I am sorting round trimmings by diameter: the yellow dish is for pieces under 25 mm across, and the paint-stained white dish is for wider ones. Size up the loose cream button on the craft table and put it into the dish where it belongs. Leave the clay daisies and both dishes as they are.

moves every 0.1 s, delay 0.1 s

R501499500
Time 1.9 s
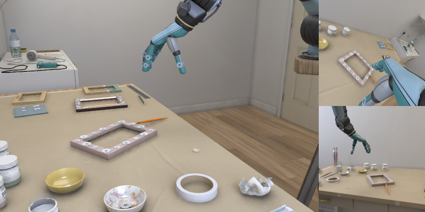C517 R501537475500600500408500539096t515488623i521606624m504606625r487607622l472604602e585421508

Rm500498500
Ri498500500m500481499r500489501l500498501
Ri496500500m500456485r500458494l502476507
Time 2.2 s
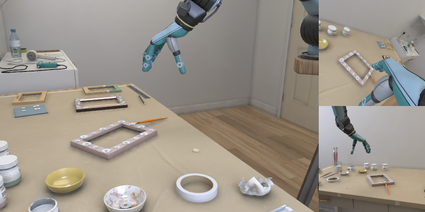C517 R501537475500600500408500539096t515488623i521606624m504601625r487604622l472604603e585421508

R501499500i495500500m502445462r502437467l506446496
Rm502459456r503449447l507439468
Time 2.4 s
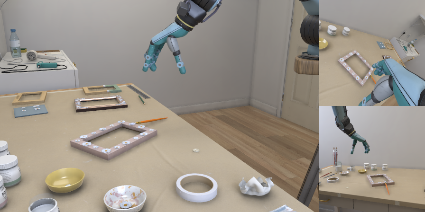C517 R501537475500600500408500539080t515488623i517606624m504561609r488563614l474577609e585421508

Ri498500500m502482469r502477457l505461455
Rl501489465
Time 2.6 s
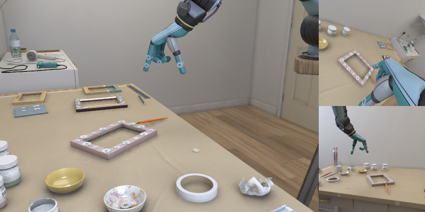C517 R501537475500600500408500539071t515488623i516604624m506544581r490540574l479538577e585421508

Rm500499494r500500496l500500486
Ri499500500m500500495r500501495l500501494
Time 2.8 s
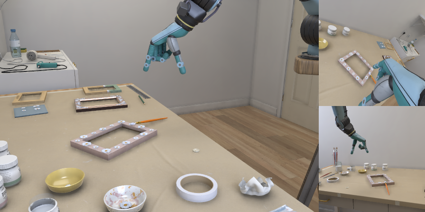C517 R501537475500600500408500539072t515488623i516605624m506543578r490540571l478538563e585421508

R504503499t500503501i500496501l501501496
R509510496500499500500t500507501i500493501
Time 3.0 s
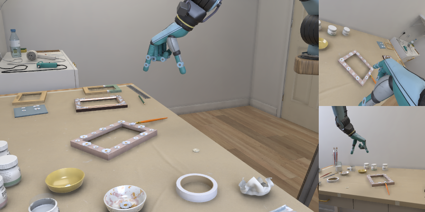C517 R501537475500600500408500539070t515488623i515604624m506543574r490540567l478539561e585421508

R514517494t500510501i500491501r500500499
R518523492500498500500t500511500i500490500
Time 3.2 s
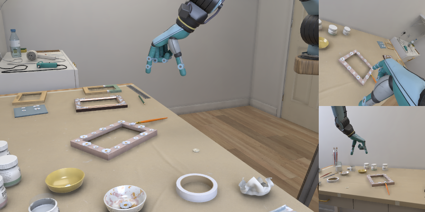C517 R503540474500600500408500539061t515495624i515598625m506543574r490540566l479539560e585422507

R519526492t500509499i500490496
R520527492500498500500t500509494i500490491
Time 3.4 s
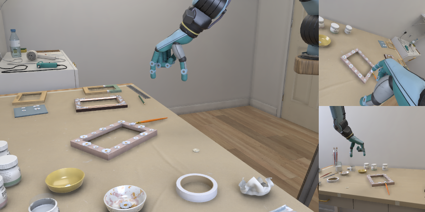C517 R506544473500600500407500538051t515501624i515590624m506543574r490540566l479539560e584422505

R520527492500498500500t500511488i500490487
R521528491500497500500t501511484i501491486
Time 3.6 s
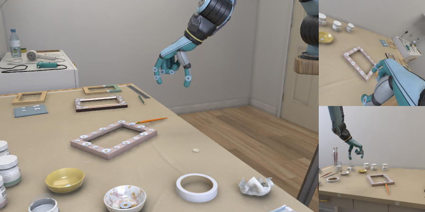C517 R509549471500600500407500537040t516508619i515583616m506543574r490540566l479539560e582424504

R520529491500497500500t501510488i501491491
R519529491500497500500t500509493i501491496
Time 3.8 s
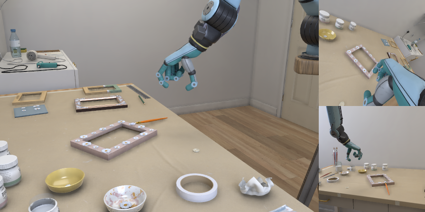C517 R512554470500600500406500535030t517515609i516577608m506543574r490540566l479539560e581425502

R519529492500497500500t500510498
R518530493500497500500t500505499i500495500
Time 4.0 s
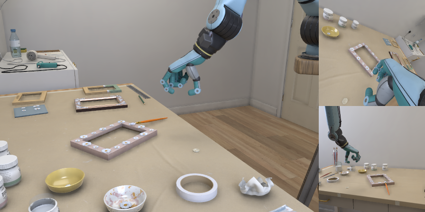C517 R515559469500600500406500534022t516521607i517572608m506543574r490540566l479539560e579427500

R517530493500497500500i500497500
R516531494500497500500
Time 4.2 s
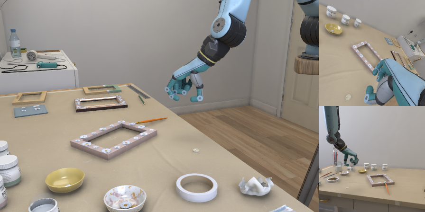C517 R518564467500600500405500532018t516523606i517570608m506543574r490540566l479539560e576429498

R515531494500497501500i500499500
R514531494500497501500
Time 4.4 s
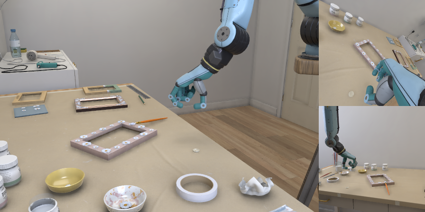C517 R520569467500600500405500530018t516523606i517569608m506543574r490540566l479539560e573432496

R513532494t500502499i500496499m500500499r500500499l500500499
R512533495500498500500t500501500i500499500m500500501r500499500l500499500
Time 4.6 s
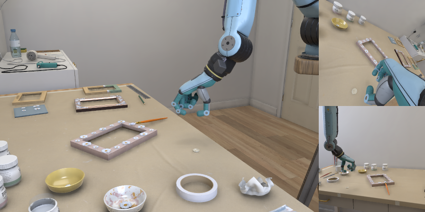C517 R522574465500600500404500529017t516523606i517568608m506543574r490540566l479539559e570436494

R510533496500498500500t500501500i500499500m500500501r501500500
R509534497500498500500t501501501i500502501m500500501r500500501l500500501
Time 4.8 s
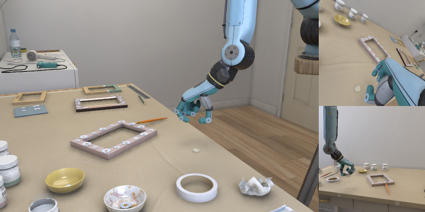C517 R524580465500600500404500528016t516524606i517568608m506543574r490540566l479539559e567440492

R507534498i500501500
R506533498
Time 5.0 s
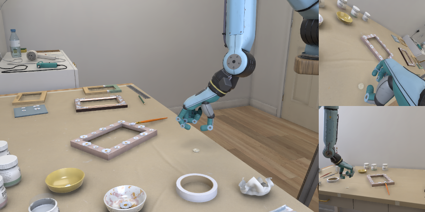C517 R525586464500600500404500527016t517525607i517568608m506543574r490540567l479539560e563445490

R504529499
R503523499r500500499
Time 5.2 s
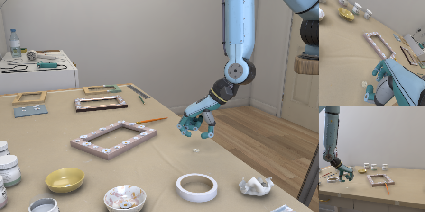C517 R526591464500600500404500527016t517525607i517569608m506543574r490540567l478539560e560449488

R501515500
hold
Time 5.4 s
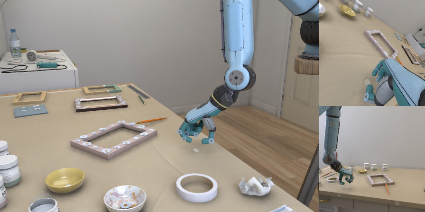C517 R526594464500600500404500527016t517525607i517569608m506543574r490540566l478539560e559452488

hold
hold
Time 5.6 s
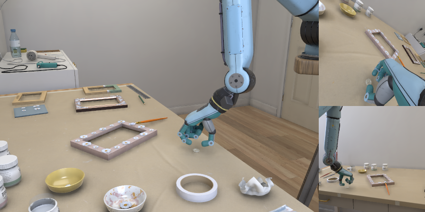C517 R526595464500600500404500527016t517525607i517569608m506543574r490540566l478539560e558453488

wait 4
R501498500
hold
hold
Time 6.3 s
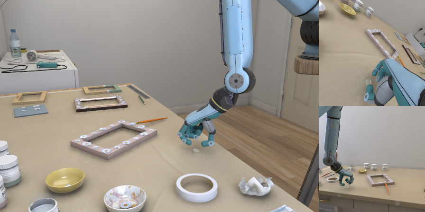C517 R526595464500600500404500527016t517525607i517569608m506543574r490540566l478539560e558453488

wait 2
R501501501500499500500
R500503501
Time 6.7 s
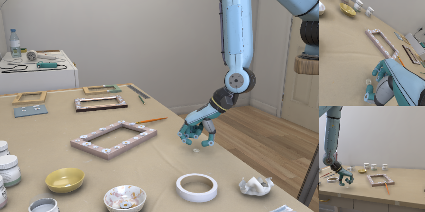C517 R526595464500600500404500527016t517525607i517569608m506543574r490540566l478539560e558453488

R500505502
R500505501
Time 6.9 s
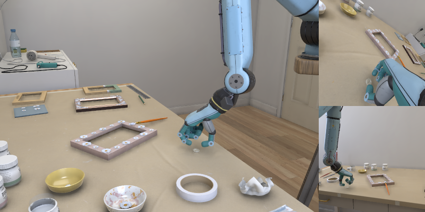C517 R526596464500600500403500526016t517525607i517569608m506543574r490540566l478539560e558453488

R500505501
R500505501
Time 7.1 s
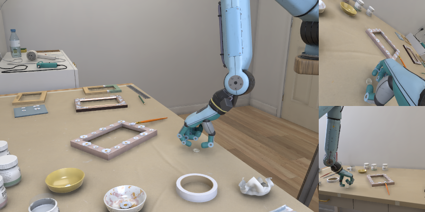C517 R526597464500600500403500526016t517525607i517569608m506543574r490540566l478539560e557454488

R500505501
R500505501
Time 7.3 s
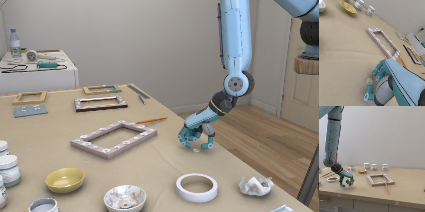C517 R526598465500600500403500526016t517525607i517569608m506543574r490540566l478539560e556455488

R500506500499500500500
R501506500
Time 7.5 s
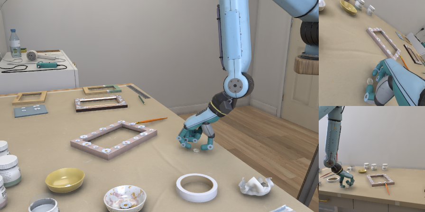C517 R526599465500600500403500526016t517525607i517569608m506543574r490540566l478539560e556456488

R501506500
R501506500
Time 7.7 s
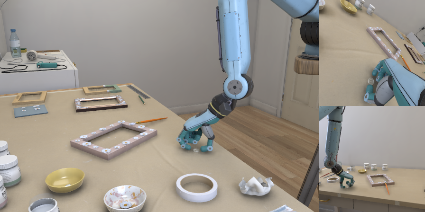C517 R526600465500600500403500526016t517525607i517569608m506543574r490540566l478539560e555457488

R501507500
R501499500
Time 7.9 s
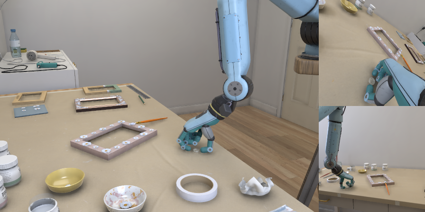C517 R526601464500600499403500526016t517525606i517568607m506543574r490540566l478539560e555458487

hold
hold
Ri500500501
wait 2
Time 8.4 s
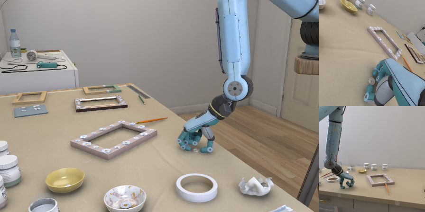C517 R526600464500600499403500526015t517525607i517568608m506543574r490540566l478539560e555458487

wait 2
Rt500502500i500499501
Rt500505500i500495500
R501500500
Ri500495500
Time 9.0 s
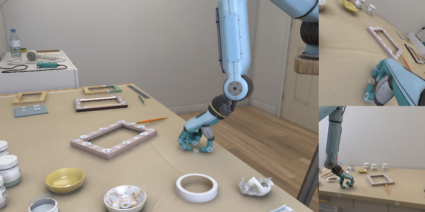C517 R526600464500600499403500526011t517528607i517566608m506543574r490540566l478539560e555458487

Rt500502500i500495500
hold
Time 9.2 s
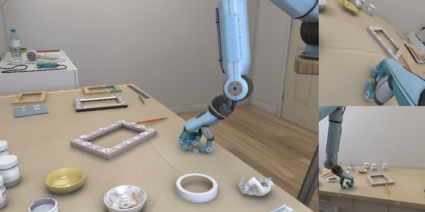C517 R526600464500600499403500526008t517530607i518563608m506543574r490540566l478539560e555458487

Rt500498499i500499499l500500499
Rt500500499i500498499m500500497r500500498l500500498
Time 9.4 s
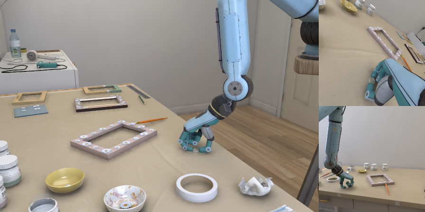C517 R526600464500600499403500526008t517530607i518562608m506543574r490540566l478539560e555458487

Rr500500497l501500497
Rt500503499i500497499m500500497r500500497
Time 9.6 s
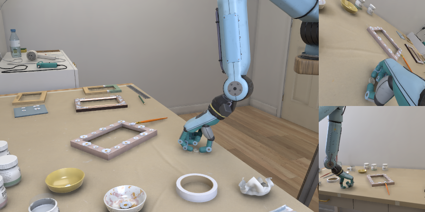C517 R526600464500600499403500526009t517529606i518562607m506543573r490540565l478539559e555458487

Rm500500497r500500497l501501497
Rm500500497
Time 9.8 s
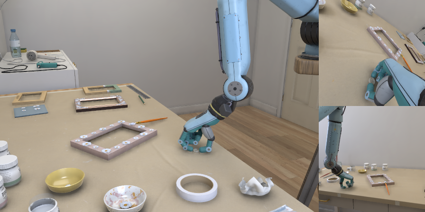C517 R526600464500600499403500526008t517529606i518562607m506543571r490540563l479539557e555458487

Rm500500497r500501498
Rm500501498l500500499
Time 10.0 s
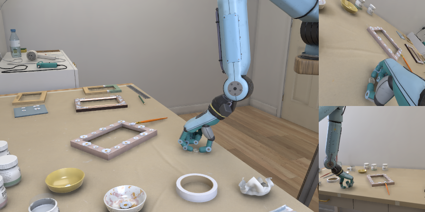C517 R526600464500600499403500526008t517530607i518562607m506543569r490540561l479540555e555458487

hold
R500498501
R501494501
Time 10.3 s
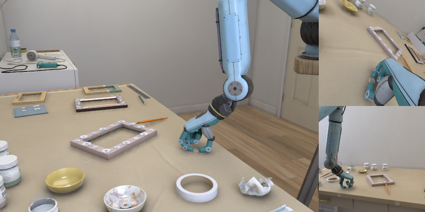C517 R526600464500600499403500526008t517530607i518562607m506544567r490541561l479540555e555458487

R499489500
R496483497
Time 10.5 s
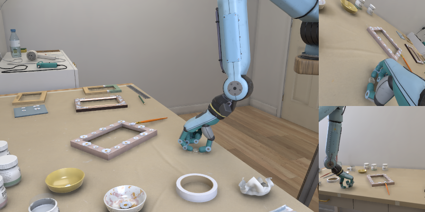C517 R526600465500600499403500526008t517530607i518563608m506544567r490541561l479540555e555456488

R489478494
R481473489500499500500
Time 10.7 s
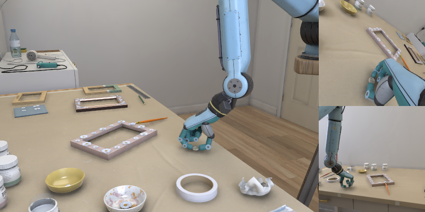C517 R525597464500600500403500526008t517530607i518563608m506544567r490541561l479540555e557454488

R469472483500498501500
R457471476500496502500
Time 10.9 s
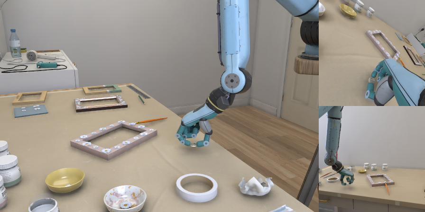C517 R521593462500600500403500526008t517530607i518563608m506544567r490541561l479540555e559451488

R448474471501495503500
R442478469501494504500
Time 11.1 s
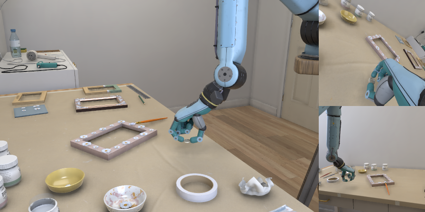C517 R514588458499600500403499523008t517530607i518563608m506544567r490541561l479540555e561449487

R440483467500493504500
R439487466500492505500
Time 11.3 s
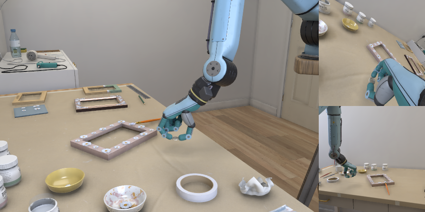C517 R504585453497600500402497520008t517530607i518563608m506544567r490541561l479540555e560451486

R438489467500491505500
R438492467500491506500
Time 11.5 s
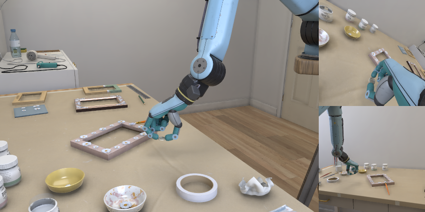C517 R494583447495600500401495516008t517530607i518563608m506544567r490541561l479540555e559454484

R438495467500491506500
R438497466500491506500
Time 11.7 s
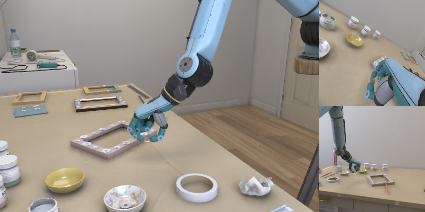C517 R484582442492600500401492510008t517530607i518563608m506544567r490541561l479540555e556458483

R438500466500491506500
R438502467500491506500
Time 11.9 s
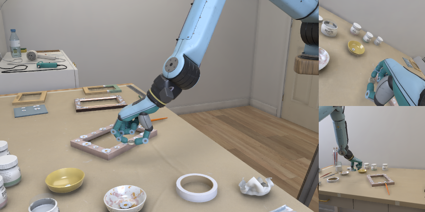C517 R473582436489599500401489505008t517530607i518563608m506544567r490541561l479540555e554465481

R438505467500491506500
R438508467500491506500
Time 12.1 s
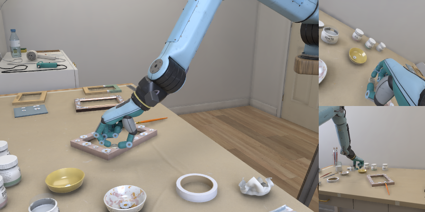C517 R463582431486599500401486500008t517530607i518563608m506544567r490541561l479540555e550473479

R441511468500492505500
R447514472500493505500
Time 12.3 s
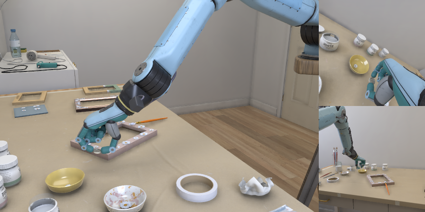C517 R453584425484599499401484495008t517530607i518563608m506544567r490541561l479540555e547483478

R457514478500495504500
R468514485500496503500
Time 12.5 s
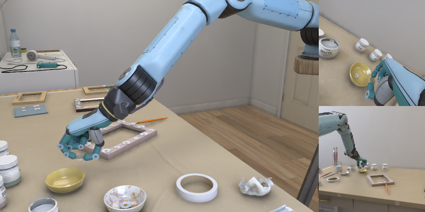C517 R444586420482598499402482491008t517530607i518563608m506544567r490541561l479540555e545495477

R480511491
R490507496
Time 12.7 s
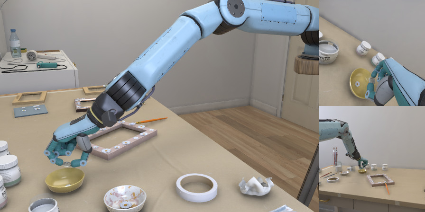C517 R439588417481598499403481489008t517530607i518563608m506544567r490541561l479540555e544503477

hold
hold
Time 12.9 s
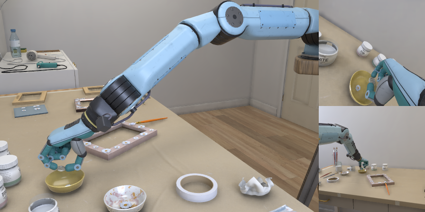C517 R437590417480598498403480488008t517530607i518563608m506544567r490541561l479540555e544506476

R500499500499500501500
R501499500
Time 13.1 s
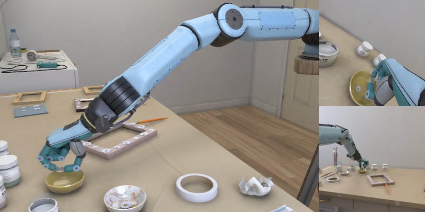C517 R437590417480598498403480488008t517530607i518563608m506544567r490541561l479540555e544506476

hold
hold
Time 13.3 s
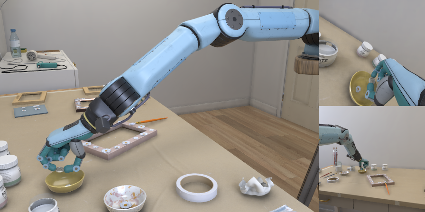C517 R437590417480598498403479488008t517530607i518563608m506544567r490541561l479540555e544506476

hold
R501502500
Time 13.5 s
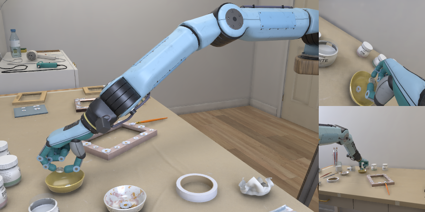C517 R437590417480598497403479489008t517530607i518563608m506544567r490541561l479540555e544506476

R500506500
R501510500
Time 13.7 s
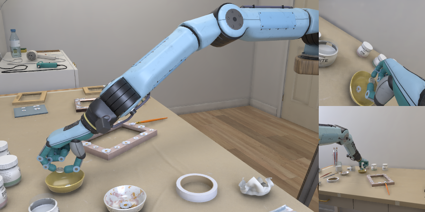C517 R437591417480598498403479489008t517530607i518563608m506544567r490541561l479540555e544507476

R501511500
R501510500
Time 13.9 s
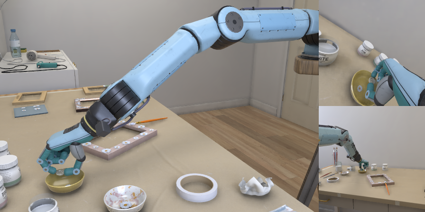C517 R437593417480598497403479489008t517530607i518563608m506544567r490541561l479540555e544509476

R501508500
R501504500
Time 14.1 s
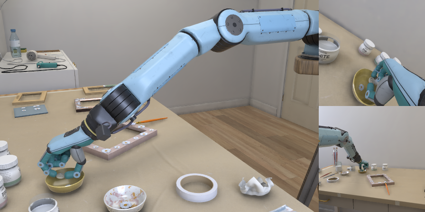C517 R437595417480598498403479489008t517530607i518563608m506544567r490541561l479540555e545511475

hold
hold
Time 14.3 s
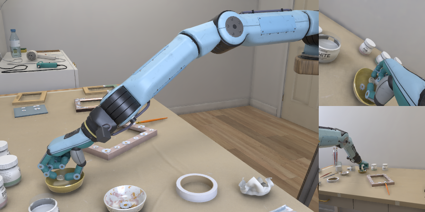C517 R437596416480598497403479489008t517530607i518563608m506544567r490541561l479540555e545511475

hold
Rt500501499r500501499
Rt500501500i500499500r500500499
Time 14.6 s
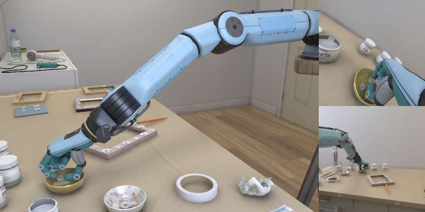C517 R437596416479598497403479489008t517530607i518563608m506544567r490541560l479540555e545511475

R501497501t500499500i500501500r500499500
R501492501r500500501
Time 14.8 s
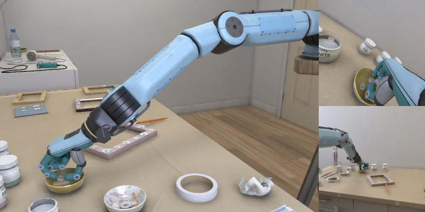C517 R437596416480598497403479489008t517530607i518563608m506544567r490541560l479540555e545511475

R501485501t500500499i500500499
R502474501t500497500i500503500m500500503r500500502l500500502
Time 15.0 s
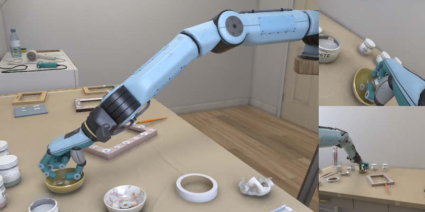C517 R437594417480598498403479489009t517529606i518563607m506544567r490541561l479540555e544510476

R503463501t499494500i499507500m500499505
R505456503501500500500t499491500i499510500m500499505r500500502
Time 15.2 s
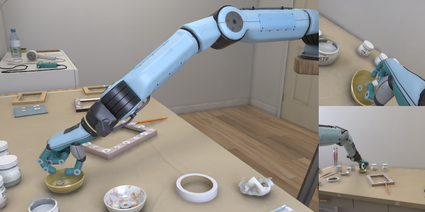C517 R437589417479598498403479489013t517527606i518566608m506544570r490541562l478540556e544505476

R506452504t499492501i499509500m500500504r500500502l500500502
R508451506t499495500
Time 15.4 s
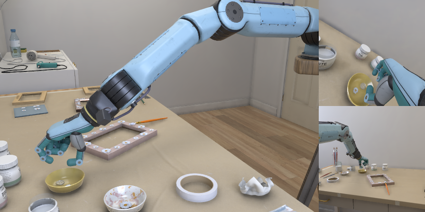C517 R438582417479598498403479488022t516521606i517573607m506543573r490541563l478540557e544498478

R510452507500500500500t500498500r500500502l500500502
R511458507r500500502
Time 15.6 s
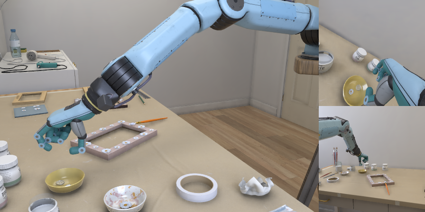C517 R439574418479598498403479488025t516519607i517575607m506544574r490541564l478540558e545490480

R511467507e508463507
R507479505l501499501e506477504
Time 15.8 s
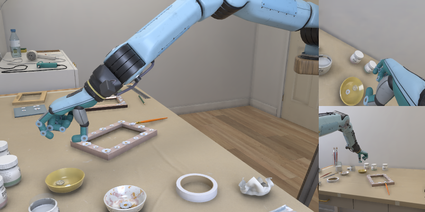C517 R441568419479598498403479488025t516519606i517575607m506544574r490541565l478540559e546484481

R504488503
hold
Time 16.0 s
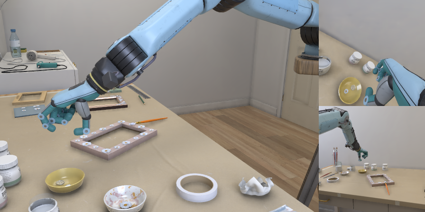C517 R441566420479598498403479488025t517519606i517575607m506544574r490541566l479539560e547481481

hold
hold
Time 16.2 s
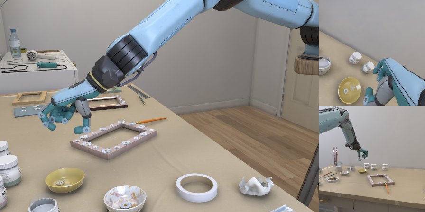C517 R441566420479598498403479488025t517519606i517575607m506544574r490541566l479539560e547481482

hold
hold
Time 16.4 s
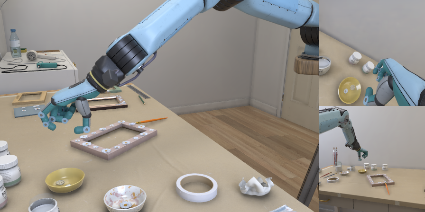C517 R441566420479598498403479488025t517519606i517575607m506544574r490541566l479539560e547481482

hold
hold
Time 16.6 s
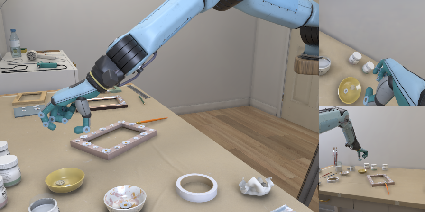C517 R441566420479598498403479488025t517519606i517575607m506544574r490541566l479539560e547481482

hold
hold
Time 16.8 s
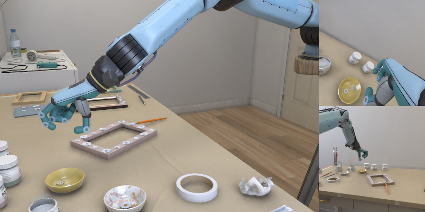C517 R441566420479598498403479488025t517519606i517575607m506544574r490541566l479539560e547481482

done
